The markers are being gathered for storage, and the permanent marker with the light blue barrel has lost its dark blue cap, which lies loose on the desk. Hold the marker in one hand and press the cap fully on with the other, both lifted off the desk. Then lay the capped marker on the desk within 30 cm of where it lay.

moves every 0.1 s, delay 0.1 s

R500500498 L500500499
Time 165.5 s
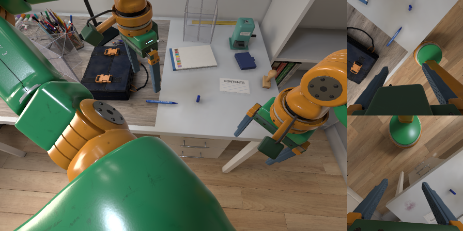C559 R548594286500600500436500577080e571543242 L483581330500600500564500423080e436524308

R500501500500502502500 L500504501500502500500
R499502502500506504460 L499512505500506500460
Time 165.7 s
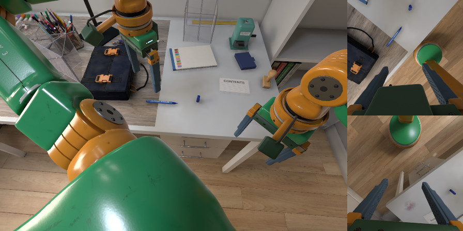C559 R548594286500600500436500577080e571543242 L483581331500600500564500423080e436524308

R498504506500513509500 L499525512500513500500
R498506511500520514500 L499537519501520500500
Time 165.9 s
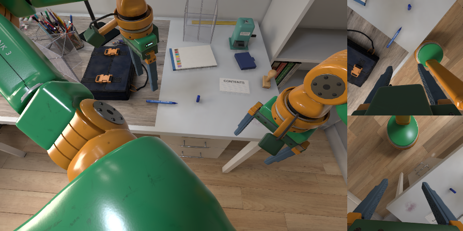C559 R548594287496600500441498581070e572543242 L482585333500600500559500419048e437525309

R498508514500524517500 L500546524501525499500
R498508515501526518500 L500549527501527499500
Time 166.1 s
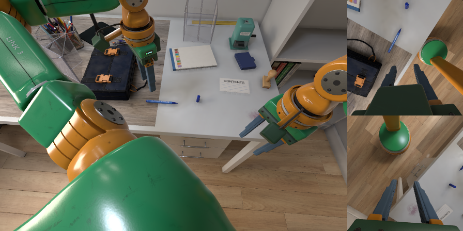C559 R547596290485599501455492589040e572545242 L482594337500600499545499411040e437528312

R498508515501526518500 L499550527501527500500
R498507516501526518500 L499550527502528500500
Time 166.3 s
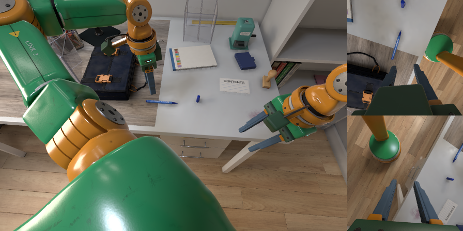C559 R547597293472596505474487596040e573548241 L482605343501600498527498404040e439534315

R498506515501524517500 L498546525503525500500
R499505512501521514500 L498539522503521500500
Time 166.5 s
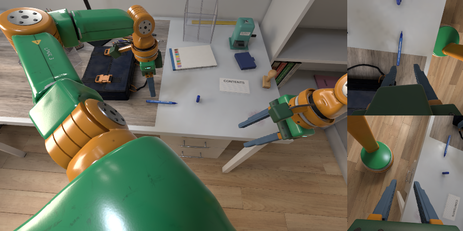C559 R546599297462592512494485599040e573551240 L482615348500600498508498400040e441542318

R500503507500514510500 L499526515502514500500
R500502503500507505500 L500513506502508500500
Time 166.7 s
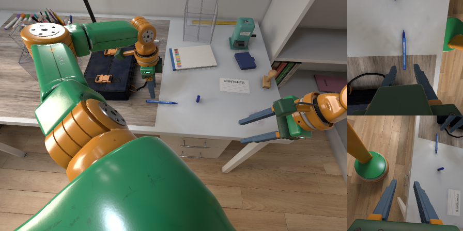C559 R546600299455588518509485598040e574554238 L481623352500600498494498400040e443548320

L500504502
R499500499501501500500
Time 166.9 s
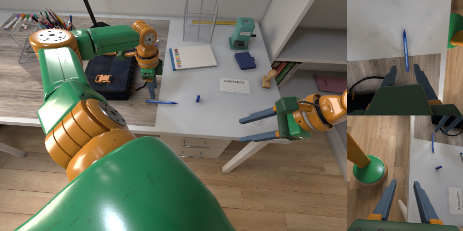C559 R546600300453586519513485598040e574555238 L481625353500600499491499400040e445551320

hold
R500500498
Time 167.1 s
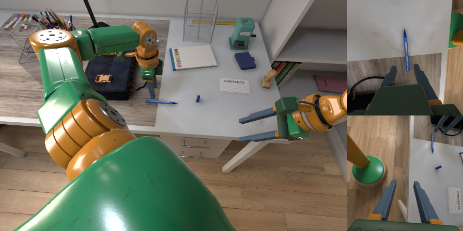C559 R546600301453586520514485598040e574555238 L481625354500600500490500401040e445552320

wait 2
L499500498
R499499497 L499499497
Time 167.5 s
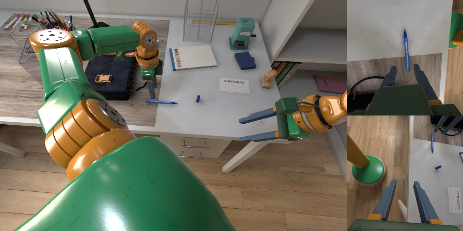C559 R546600300453586520514485598040e574556237 L481625354500600500490500400040e445552320

hold
hold
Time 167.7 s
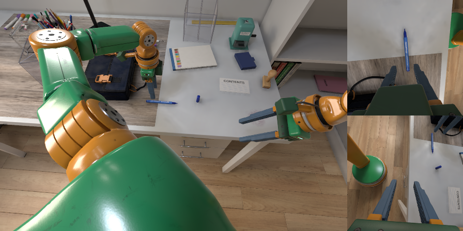C559 R546600300454586520514485598040e574556237 L481625354500600500490500400040e444551320

R500500498
hold
L499502498500500500482
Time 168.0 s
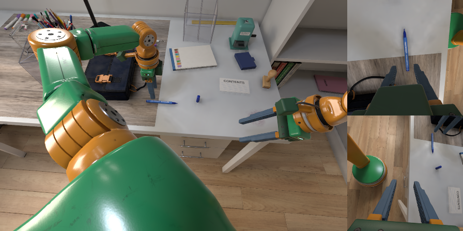C559 R546600300454586520514485598040e574556237 L481625353500600500490500400040e444551320

L498509497
L496518496
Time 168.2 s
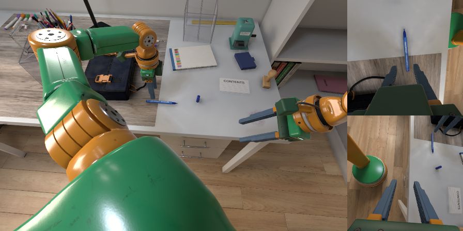C559 R546600300454586520514485598040e574556237 L481626353500600500490500400027e444551320

L496526495500501499500
L495527496
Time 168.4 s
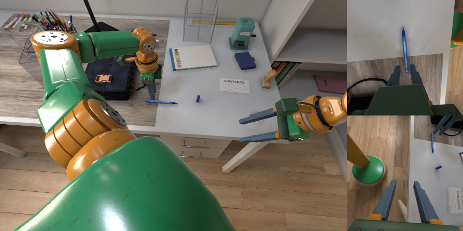C559 R546600300454586520514485598040e574556237 L480630353500600500490500401022e444552320

L497519497
L499510498
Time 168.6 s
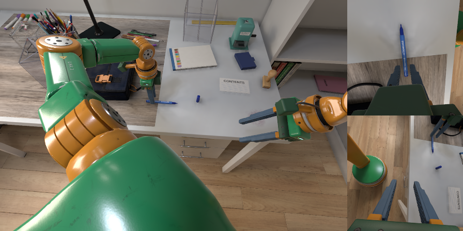C559 R546600300454586520514485598040e574556237 L479635352500600499489499401022e445554320

hold
hold
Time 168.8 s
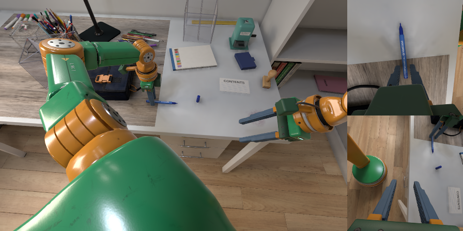C559 R546600300454586520514485598040e575556237 L479638352500600500489500401022e445556320

hold
L499501499
L500504499
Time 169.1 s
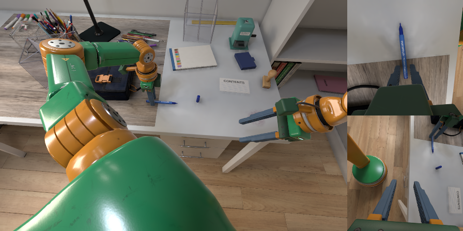C559 R546600300454586520514485598040e574556237 L479638352500600500489500401022e445556320

L500505498
L500505498
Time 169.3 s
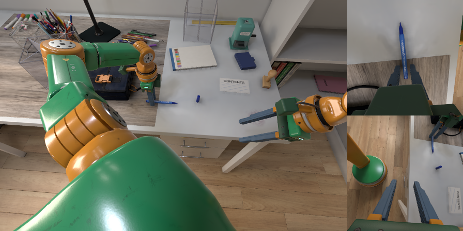C559 R546600300454586520514485598040e575556237 L479639352500600500489500401022e445556320

L500505499
L500499498
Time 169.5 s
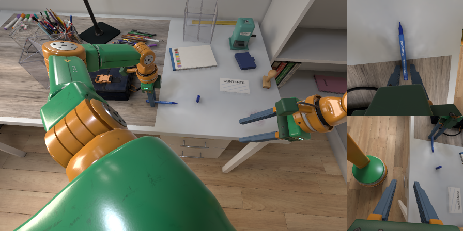C559 R546600300454586520514485598040e574556237 L479640352500600500489500401022e446557320

L500499499
hold
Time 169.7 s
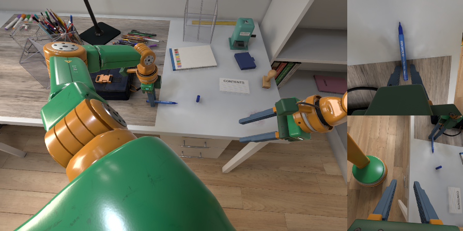C559 R546600300454586520514484598040e574556238 L479640352500600500489500401022e446557320

hold
hold
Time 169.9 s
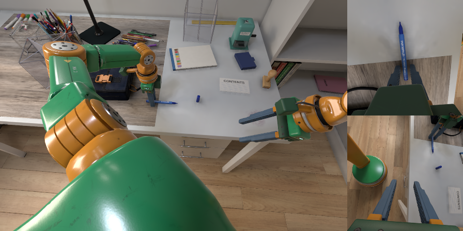C559 R546600300454586520514485598040e574556237 L479640352500600500489500401022e446557320

hold
L500500498500500500478
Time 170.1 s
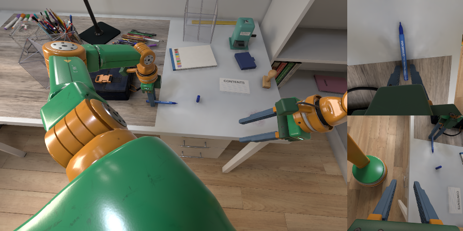C559 R546600300454586520514485598040e575556237 L479640352500600500489500401022e446557320

L500500499
hold
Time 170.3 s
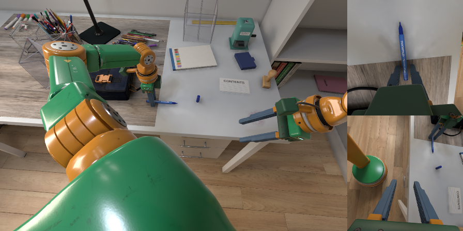C559 R546600300454586520514485598040e574556237 L479640352500600500489500401016e446557320

hold
hold
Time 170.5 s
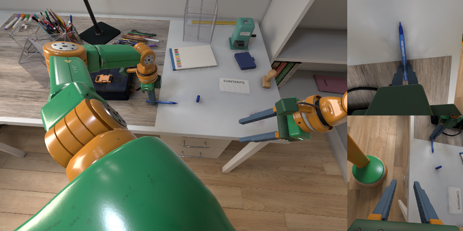C559 R546600300454586520514485598040e574556237 L479640352500600500489500401010e446557320

hold
R500501501500504503500 L499493498
R500502505500509506500 L501485498500499500500
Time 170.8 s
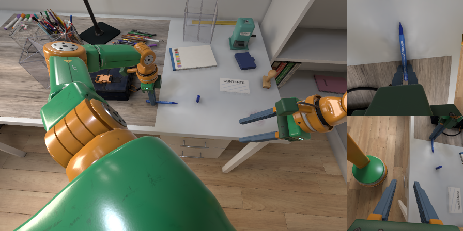C559 R546600300453586520514485598040e574556237 L479640352500600500489500401010e446557320

R500504510500516511500 L507476495500497497500
R500505514500521515500 L516473492500494494500
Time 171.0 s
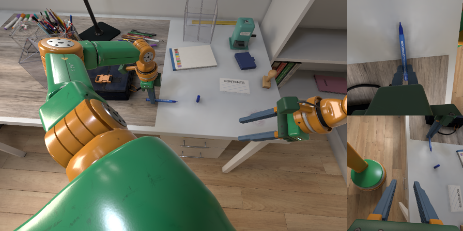C559 R546601302450584524523486596040e575557237 L480636352501600500490500400010e445555320

R501506516501525518500 L532479486499489488500
R502506517501527519500 L547487481498484482500
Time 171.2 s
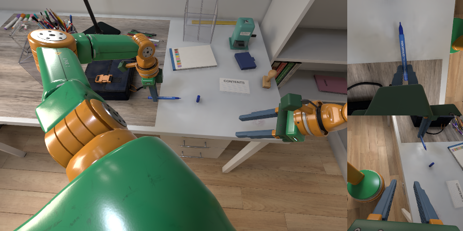C559 R546602305445577532539490591040e575560235 L484630350506600501495501400010e444551320

R502506518500527519500 L556493478498480478500
R502505518500527519500 L559495478498478476500
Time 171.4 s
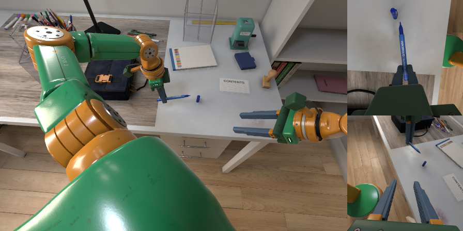C559 R547604309442569543557496582040e575564233 L494628346519598501508500400010e443550320

R503506518501527519500 L561496478498478475500
R504506518501527518500 L561495478498478475500
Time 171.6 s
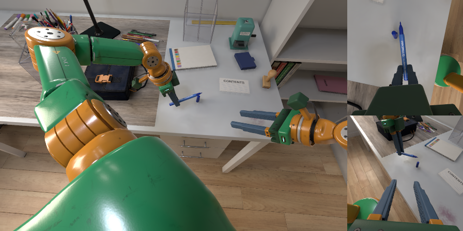C559 R547605313443562554572505570040e574568231 L506628342534594505524496403010e443550319

R505506518500528518500 L561494478498478475500
R505506518500528519500 L560493478498479475500
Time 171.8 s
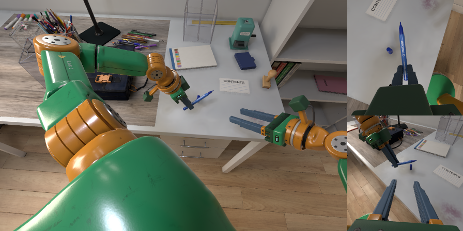C559 R548607317447554565582515555040e574572228 L519627338548587511538490408010e444554320

R505506518501527519500 L559492479499480476500
R505507517501527519500 L553492482499481477500
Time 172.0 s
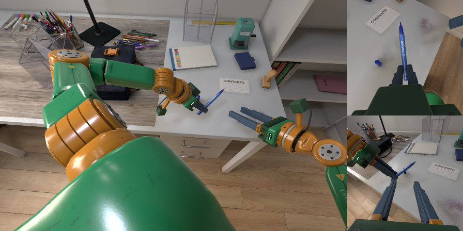C559 R549608321454547575589527538040e572576226 L531626334560578518548482414010e446561319

R506507515500525518500 L539493488499484482500
R505505513500522515500 L524495492500489488500
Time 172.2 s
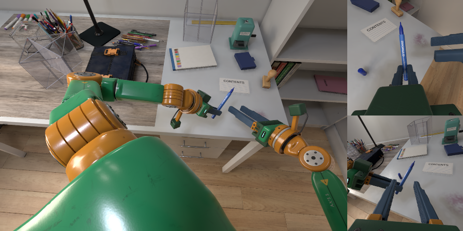C559 R550610325463541583590539521040e570579225 L542625330568569525556473421010e449573315

R503503509501516510500 L511497496
R500501504501509506500
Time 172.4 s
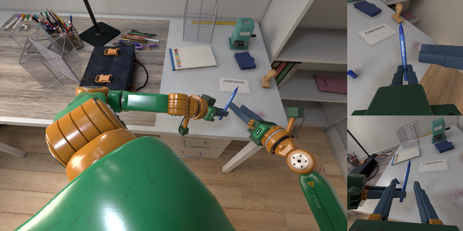C559 R551611327469539587588546511040e568581225 L545624329570565529559470425010e452579312

R500500501
R500499499500501501500
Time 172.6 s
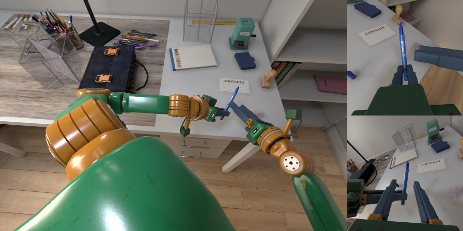C559 R552611329474537589586551504040e568582224 L546624329571564530559470425010e452581311

L500500498
hold
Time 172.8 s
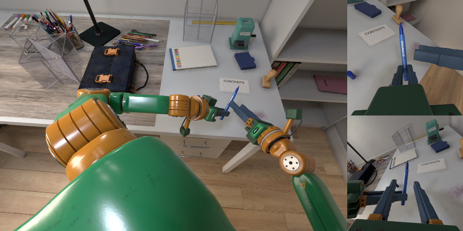C559 R552611329474537589586551504040e567582224 L546624329571564530559470425010e452581311

R499500500500500500486
R499502506500501501500
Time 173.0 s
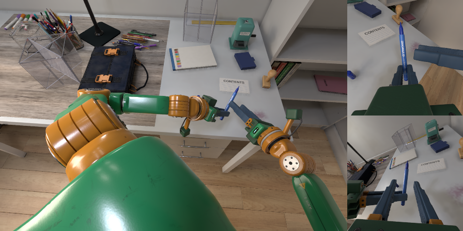C559 R552611329474537589586551504039e567582224 L546624329571564530559470425010e452581311

R498505513
R496507518500501501500
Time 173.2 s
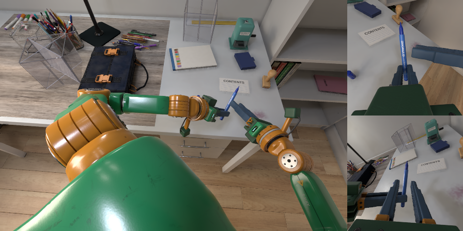C559 R552612331475537590586552503026e567582226 L546624329571564530559470425010e452581311

R495508519
R496505513
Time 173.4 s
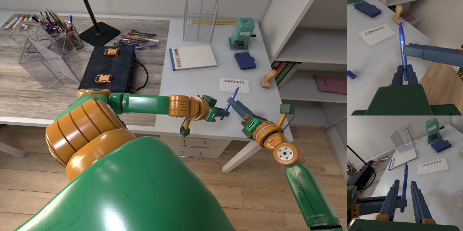C559 R551614335474537590585552503026e564582230 L546624329571564530559470425010e452581311

R498503506
hold
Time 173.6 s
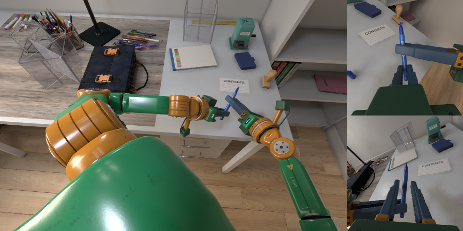C559 R550615337474536590585552503026e561581233 L546624329571564530559470425010e453581310

R500500499
hold
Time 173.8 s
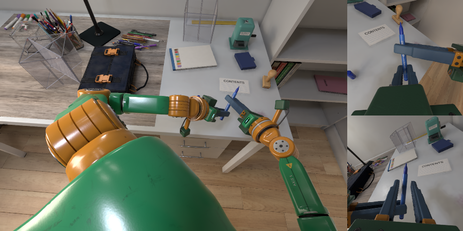C559 R550615338475536590585552503026e560581234 L546624329571564530559470425010e453581311

R500499499500500500474
hold
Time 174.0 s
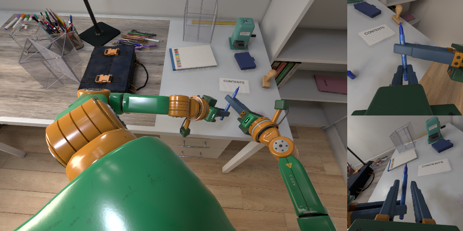C559 R550615338475537590585552503026e560581235 L546624329571564530559470425010e452581311

hold
hold
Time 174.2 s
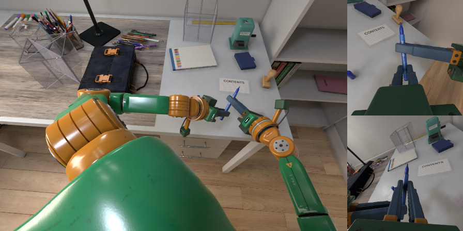C559 R550615338475537590585552503010e560581235 L546624329571564530559470425010e453581311

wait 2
L499499499500500500520
hold
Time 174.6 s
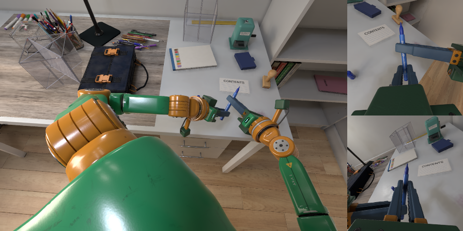C559 R550615338475537590585553503010e560581235 L546624329571564530559470425010e453581311

R499499498
hold
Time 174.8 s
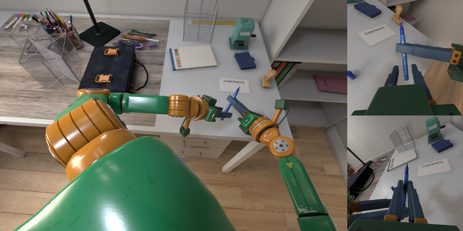C559 R550615338475537590585552503010e560581235 L546624329571564530559470425030e452581311

hold
L498498498
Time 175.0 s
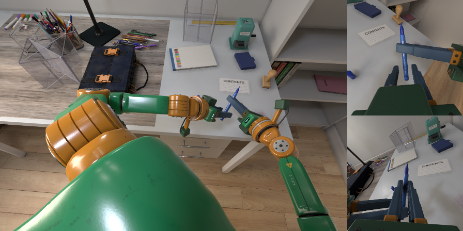C559 R550615338475537590585552503010e560581235 L546624329571564530559470425030e452581311

L493494495
L485487491
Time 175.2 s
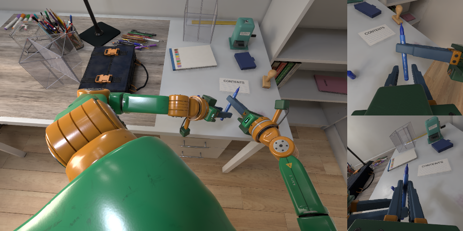C559 R550615338475537590585552503010e560581235 L546623329571564530559470425030e452580311

R500497498500499498500 L479483491500498501500
R502494496500497495500 L475483494500495503500
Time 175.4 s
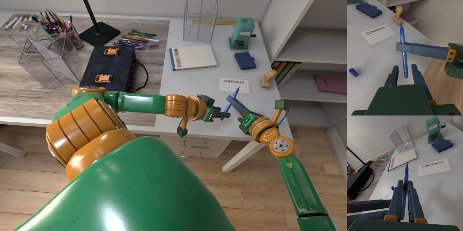C559 R550615338475537590585552503010e560581234 L543621328571564530559470425030e449578311

R506488493499492490500 L476490503500489506510
R511480490499487483500 L480501515500481510500
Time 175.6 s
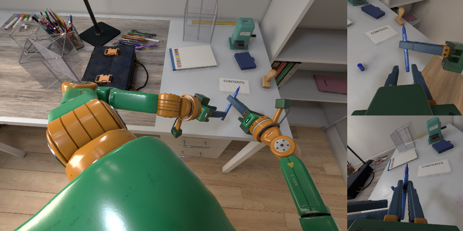C559 R551614338474538589587549504010e561581234 L538617327569565532562470427030e446574312

R513475488499483478500 L483510524500475513500
R515473487499482476500 L484514528500472515500
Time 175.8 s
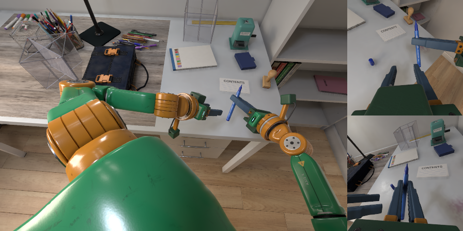C559 R553610336471542586591539511010e566577234 L533617330560569540572475435040e447576311

R515472487499481475500 L483514527501471515500
R514473487499482476500 L484513524501472514500
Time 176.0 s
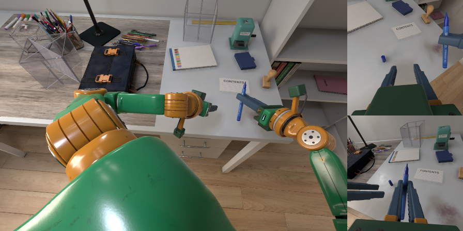C559 R556605333468548582594524523010e570572234 L530620336544575550585483451040e453582310

R511478489499485481500 L486510518500478512500
R507485493499490487500 L491506511500485508500
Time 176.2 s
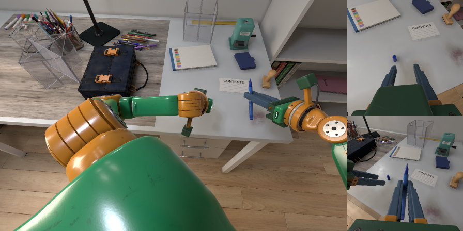C559 R559599331467555577593507535010e573567234 L527623341526578557595492468040e461586309

R503492496499495493500 L495502505501492504500
L498500502
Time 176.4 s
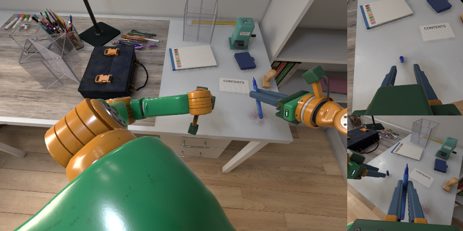C559 R561596330467559574591499542010e574563235 L525624344514579559598498479040e466588309

hold
L499500499500500500500
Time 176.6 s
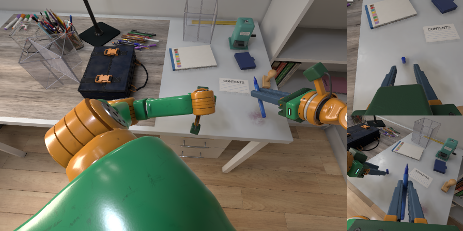C559 R561595329467561573590497543010e574562235 L524625344511579560598500482040e467588308

hold
L500503501
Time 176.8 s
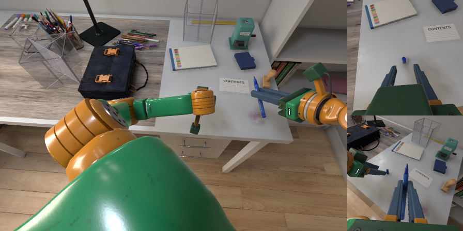C559 R561595329467560573590497543010e574562235 L524625344511579560598500482040e467588309

L500509506
L500516512
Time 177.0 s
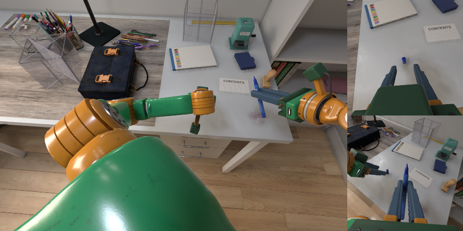C559 R561595329467560573590497543010e574562235 L524626345511579560598500482040e467588309

L500520516
L500520515500500500486
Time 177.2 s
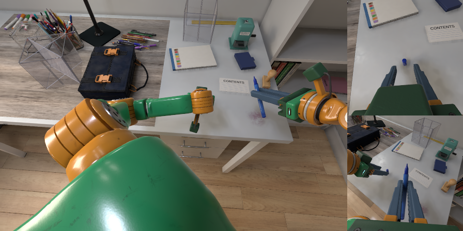C559 R561595329467560573590497543010e574562235 L524630348511579560598500482040e467588308

L501516512
L501510507
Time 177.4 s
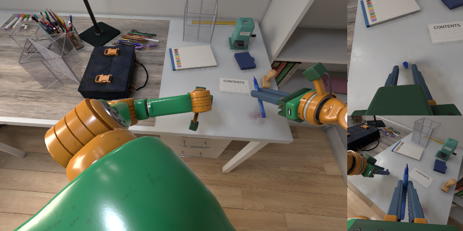C559 R561595329467560573590497543010e574562235 L524633351511579560598500482029e467588308

L501504502
hold
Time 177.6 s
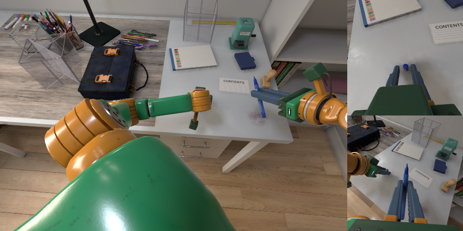C559 R561595329467560573590497543010e574562235 L524636353511579560598500482026e467588308

L500499499
hold
hold
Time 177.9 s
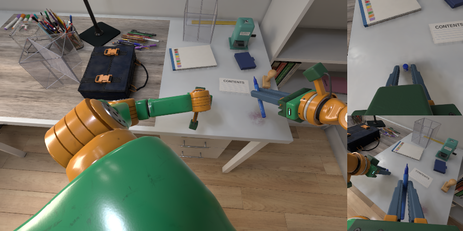C559 R561595329467560573590497543010e574562235 L524636353511579560598500482026e467588308

hold
L500499499500500500474
hold
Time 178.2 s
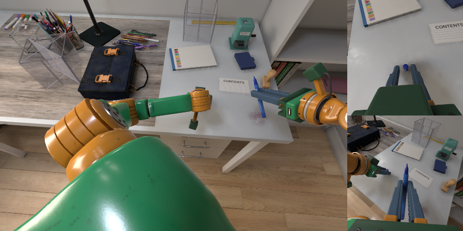C559 R561595329467560573590497543010e574562235 L524636353511579560598500482026e467588308

hold
hold
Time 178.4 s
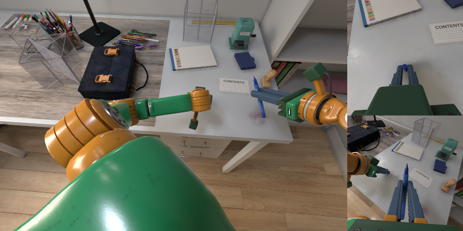C559 R561595329467560573590497543010e574562235 L525636353511579560598500482011e467588308

L500496498
L500490498
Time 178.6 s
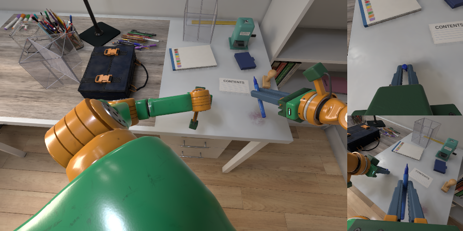C559 R561595329467560573590497543010e574562235 L525636353511579560598500482011e467588308

R496500498500499500500 L499478497498501498500
R490502497499497501500 L497465495494501495500e491487513
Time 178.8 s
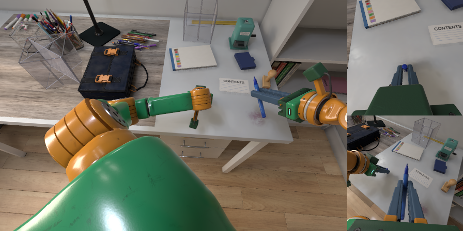C559 R561595329467560573590497543010e574562235 L525633353511579560598499482011e467588308

R480505496498495501500 L495456493488502490500
R469508496496493502500 L493452490482503485500
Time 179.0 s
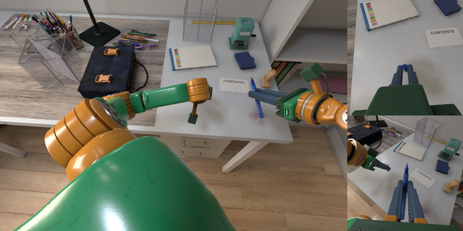C559 R559596329465561572589498545010e573562236 L524627352515581557598496481011e465585311

R461509495495491502500 L491450487479504482500
R458510495494490502500 L491451485477505481500
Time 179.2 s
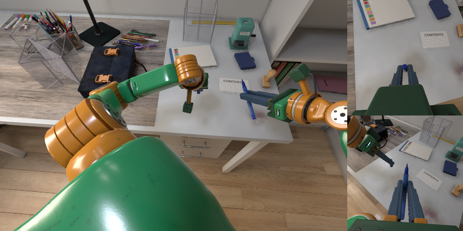C559 R551598329460562567586501551010e572563237 L522615350527586542596479481011e460581314

R458510494494490503500 L492453484476505480500
R458511494494490503500 L493455485476505479500
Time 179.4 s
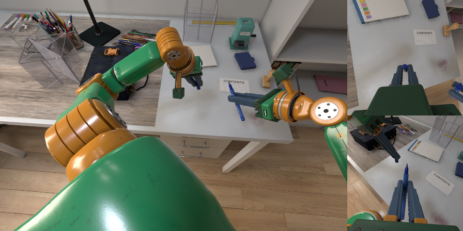C559 R543600328455565561582504556010e570563239 L521605347540588526591463483011e455576315

R462510494495491502500 L494461485478504481500
R469507495496492502500 L497472484482504484500
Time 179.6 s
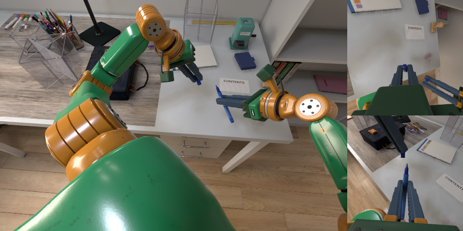C559 R536602328450566557579508561010e567564242 L520598345551585514586451487011e452574315

R479504496497495502500 L501485485488503489500
R490502497498497501500 L504496487493501494500
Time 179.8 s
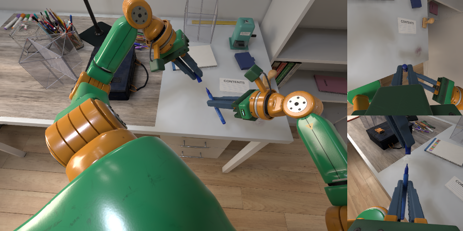C559 R529604327445567551575511566010e564564245 L519591341562578499578438493011e452574315

R497501497 L504502490
hold
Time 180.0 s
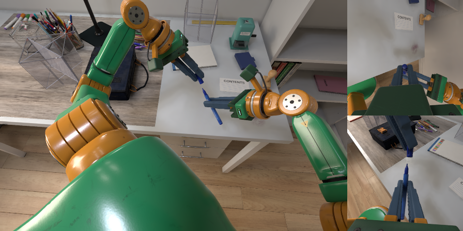C559 R527605327444567549574513567010e562564246 L520591339565576496576435495011e452576314

hold
L500500499
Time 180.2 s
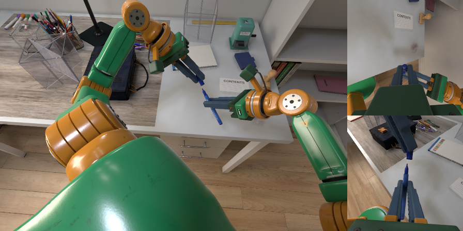C559 R527605327444567549574513567010e562564246 L520591338565576496576435495011e452576314

hold
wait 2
R500499498 L499502498
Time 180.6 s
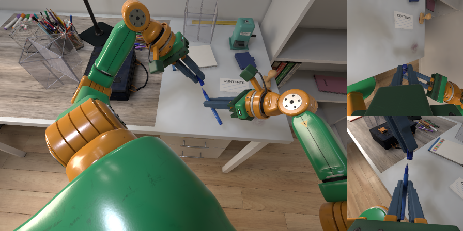C559 R527605327444567549574513567010e562564246 L520591339565576496576435495011e452576314

L498504497500500499500
L499506495
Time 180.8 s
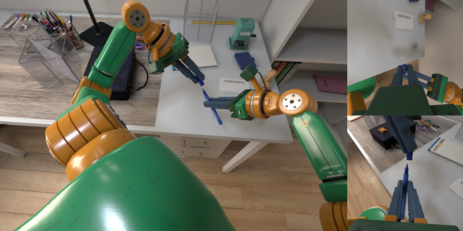C559 R527605327444567549574513567010e562564246 L520592338565576496576435495011e452577313

L500507493
L503507491499500500500
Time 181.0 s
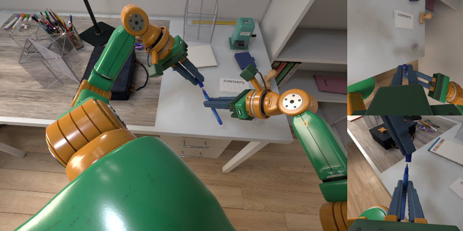C559 R527605327444567549574513567010e562564246 L520593338566575496575434496011e451578312

L505507490
L506507490
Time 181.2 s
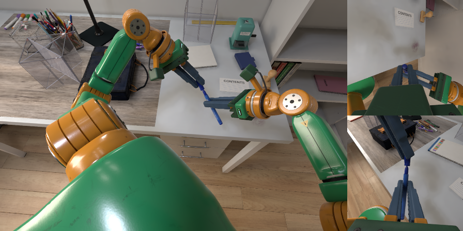C559 R527605327444567549574512567010e562564246 L521595336566575495575434496011e451579311

L506506491
L505505492
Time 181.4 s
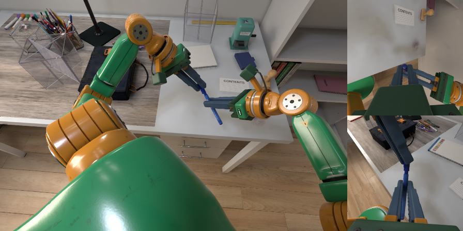C559 R527605327444567549574512567010e562564246 L522596335565575495575434496011e451580310

L504505493
L503504493
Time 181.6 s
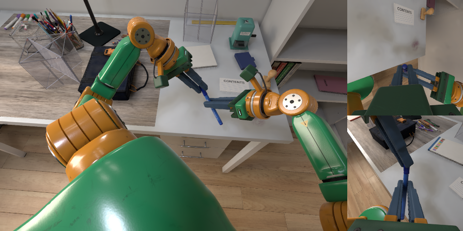C559 R527605327445568549574513566010e562564246 L523597333566575496575434496011e451581309

hold
L500501497
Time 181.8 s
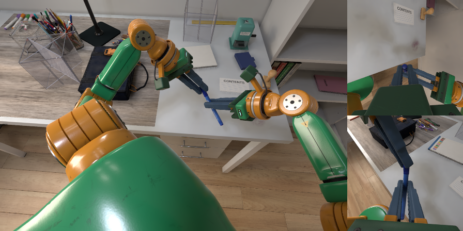C559 R528605326445568548574513567010e562564246 L523598333566575496575434496011e451582309

L498499500
L498498501
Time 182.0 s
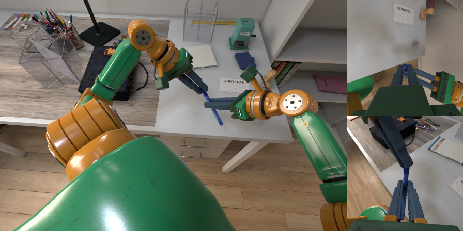C559 R527605326445568548574513567010e562564246 L523597333566575496575434496011e451582309

L498498501
hold
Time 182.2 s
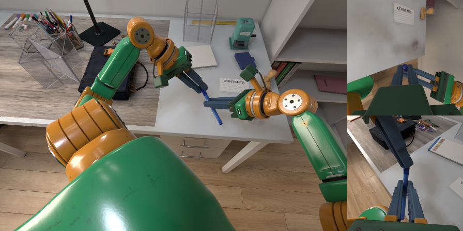C559 R527605327444567549574513566010e562564246 L523597333566575495575434496011e451581309

hold
R500500498500500500540
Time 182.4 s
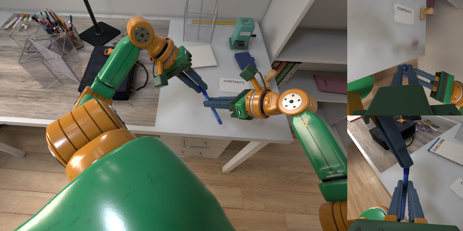C559 R527605327444567549574513566010e562564246 L522597334566575495575434496011e451581309

hold
hold
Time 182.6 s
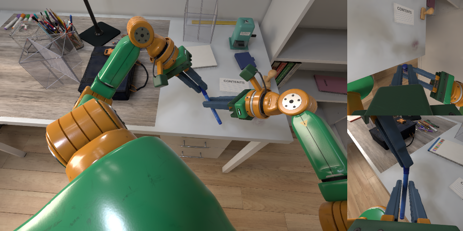C559 R527605327444567549574513566027e562564246 L522597334566575495575434496011e451581310

hold
R500499497
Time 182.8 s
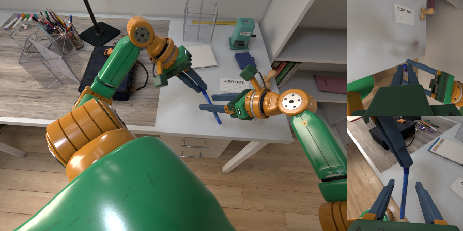C559 R527605327444567549574513566050e562564246 L522597334565575495575434496011e451581310

R503496495
R506492492
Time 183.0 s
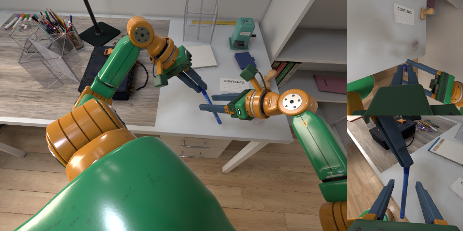C559 R527604327444567549574513566050e562564246 L522597334565575495575434496011e451581310

R512484487 L499500499499499500500
R519477480 L497501499497497500500
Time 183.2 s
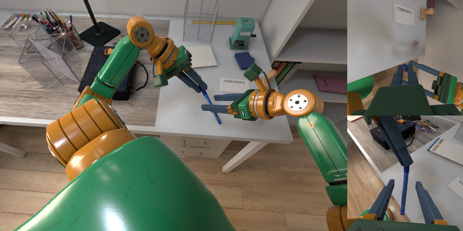C559 R529602325445567549574513566050e564563245 L522597334566575495575434496011e451581309

R522474470 L493505500492493500500
R520476462 L489510502487488500500
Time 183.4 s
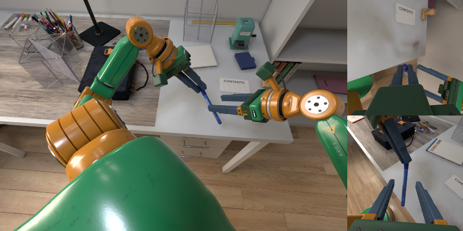C559 R532599322445567549574512566050e569562241 L522597334566575495575434499011e451581309

R516481461 L485514504481483501500
R511486465 L483517504477480501500
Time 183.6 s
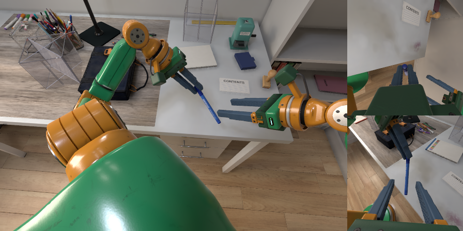C559 R537592313445567550574512566050e575561235 L519600335567574492574435515011e450582308

R506492477 L482520505476479501500
R502497489 L481522506476478501500
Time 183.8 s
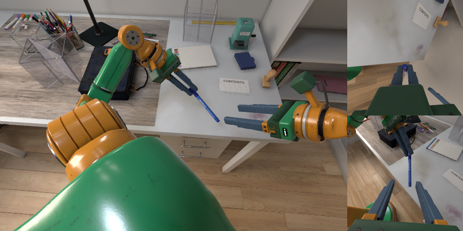C559 R539590307445567550574512566050e579560229 L515604336568573489571440537011e450583306

L481523506476478502500
R499500498 L482524506475478502500
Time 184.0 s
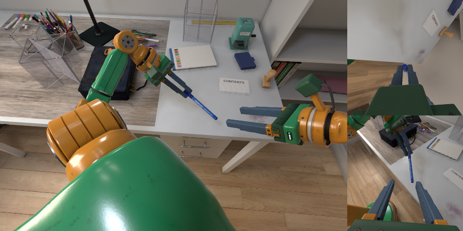C559 R540590306445567550574512566050e580560227 L511608338569571487564448557011e449585304

L482525506475479501500
L482526506476479501500
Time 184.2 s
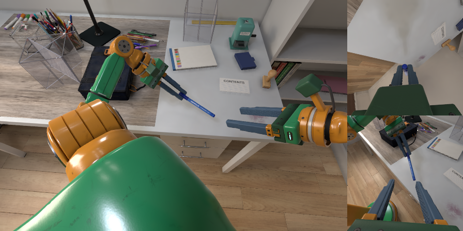C559 R539590305445567549574513566050e580560226 L508614339571569484554461575011e449586302

L482528506476479502500
L483529506477480502500
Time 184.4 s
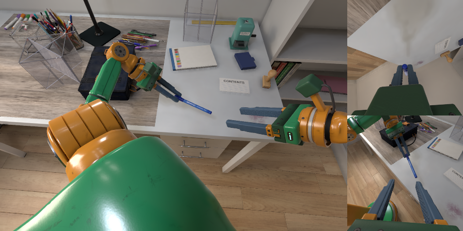C559 R539590305445567549574513566050e580560226 L505618340573567483545472585011e449586301

L486530505482483501500
L490529504488488502500
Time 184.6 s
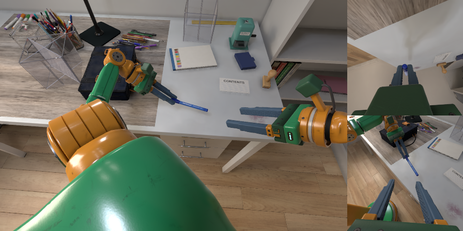C559 R539590305444567549574513566050e580560226 L501625341575564482530491595011e449587301

L495525502494494502500
L498520500
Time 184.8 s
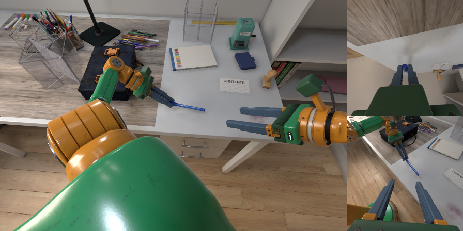C559 R539590305444567549574513566050e580560226 L499631342576563483523499597011e450587301

L499512500
hold
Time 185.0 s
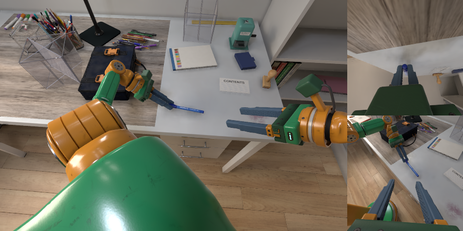C559 R539590305444567549574513566050e580560226 L499635342575563483523500597011e452587302

hold
L500500499500499500500
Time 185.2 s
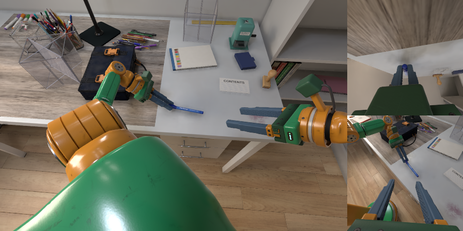C559 R539590305444567549574513566050e580560226 L499636342575564483523500597011e452587302

hold
hold
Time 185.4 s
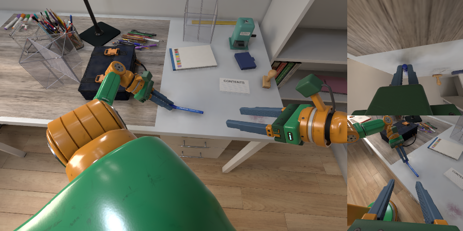C559 R539590305444567549574513566050e580560226 L499636342575564483522500598011e452587302

hold
L500501499
L500504499
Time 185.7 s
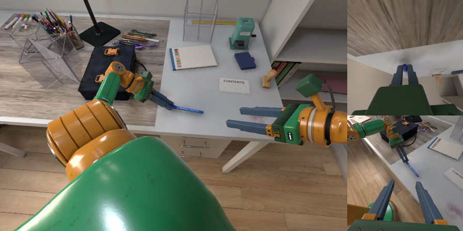C559 R539590305444567549574513566050e580560226 L499636342575564483522500598011e452587302

L500505499
L500505498
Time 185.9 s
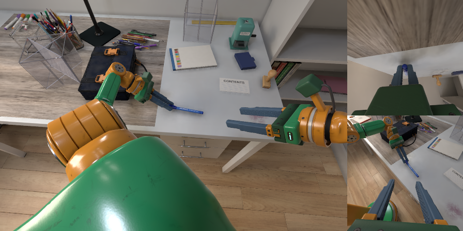C559 R539590305444567549574513566050e580560226 L499637342575563483522500598011e452587302

L500505498
L500506499
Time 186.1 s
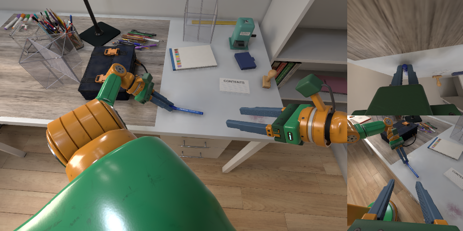C559 R539590305444567549574513566050e580560226 L499638342575563483522500598011e453587303

L500506499
L500499499
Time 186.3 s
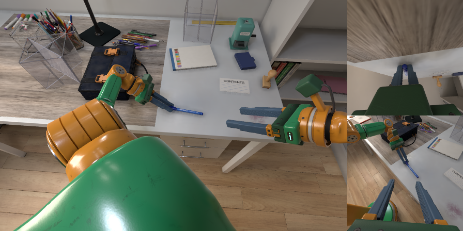C559 R539590305444567549574513566050e580560227 L499639342576563483522500598011e453587303

hold
hold
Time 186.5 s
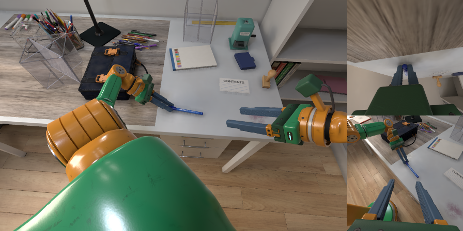C559 R539590306444567549574513566050e580560227 L499639343575564483522500598011e453587304

hold
hold
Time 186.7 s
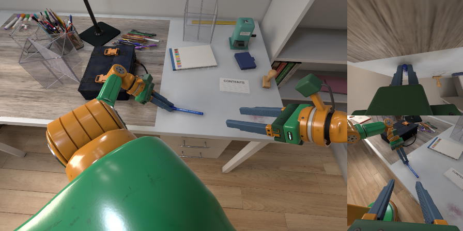C559 R539590305444567549574513566050e580560226 L499639342576563483522500598011e453587303

hold
L500500499500500500519
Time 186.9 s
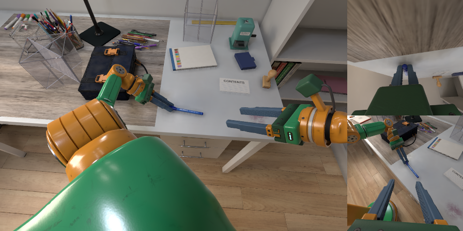C559 R539590305444567549574513566050e580560226 L499639342575563483522500598011e453587303

hold
hold
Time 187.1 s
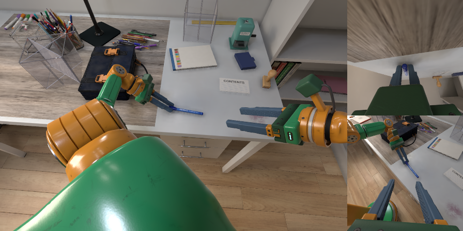C559 R539590305444567549574513566050e580560226 L499639342576563483522500598025e453587303

hold
hold
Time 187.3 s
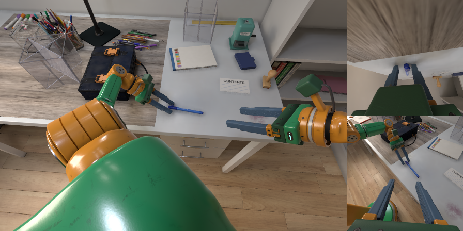C559 R539590305444567549574513566050e580560226 L499639342576563483522500598030e453587303

L499497498
L498493498
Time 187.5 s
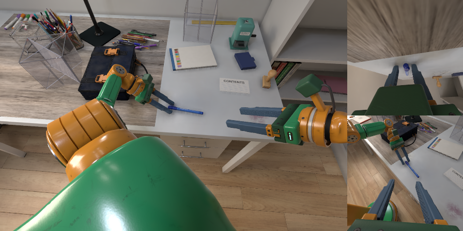C559 R539590305444567549574513566050e580560226 L499639342575563483522500598030e453587303

L495484497
L491475496
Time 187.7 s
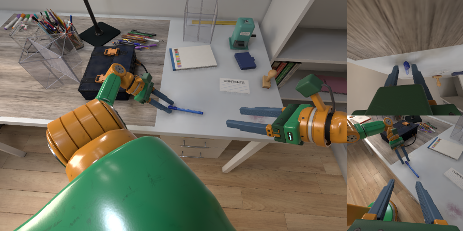C559 R539590305444567549574513566050e580560226 L498637342575563483522500598030e452587303

L486466494
L482460492500501500500
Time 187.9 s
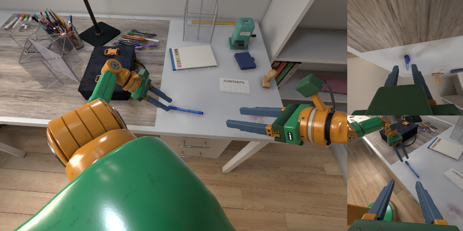C559 R539590305444567549574513566050e580560226 L496631342575564484521500598030e450587301

L485466493
L491478494
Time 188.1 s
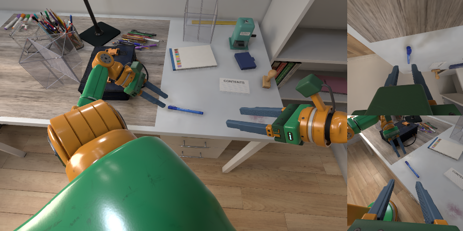C559 R539590305444567549574513566050e580560226 L492623341575564484521499598030e446585300

L496489496e493494501
hold
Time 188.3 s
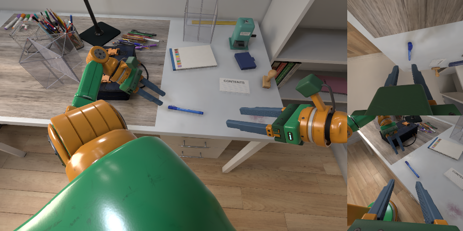C559 R540590305444567549574513566050e580560227 L491619340575564484522499598030e444584299

hold
hold
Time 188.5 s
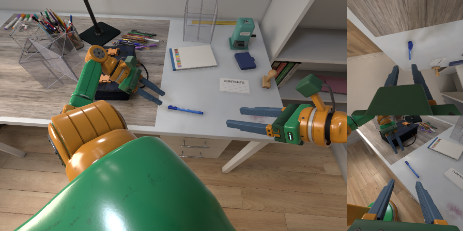C559 R540590305444567549574513566050e580560227 L490619340575564484522500598030e443583299

hold
hold
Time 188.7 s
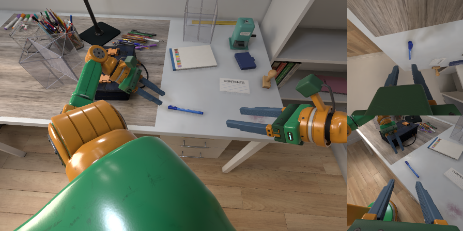C559 R539590305444567549574513566050e580560226 L490619340575564483522500598030e443583299

hold
hold
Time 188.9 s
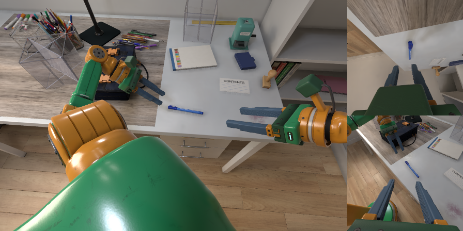C559 R540590305444567549574513566050e580560226 L490619340575564483522500598030e443583299

hold
hold
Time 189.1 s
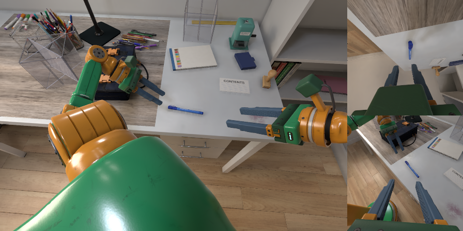C559 R540590305444567549574513566050e580560226 L490619340575564483522500598030e443583299

hold
hold
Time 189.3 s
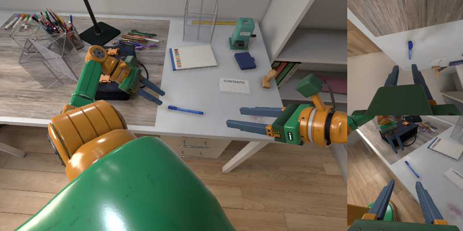C559 R540590305444567549574513566050e580560226 L490619340575564483522500598030e443583299

done
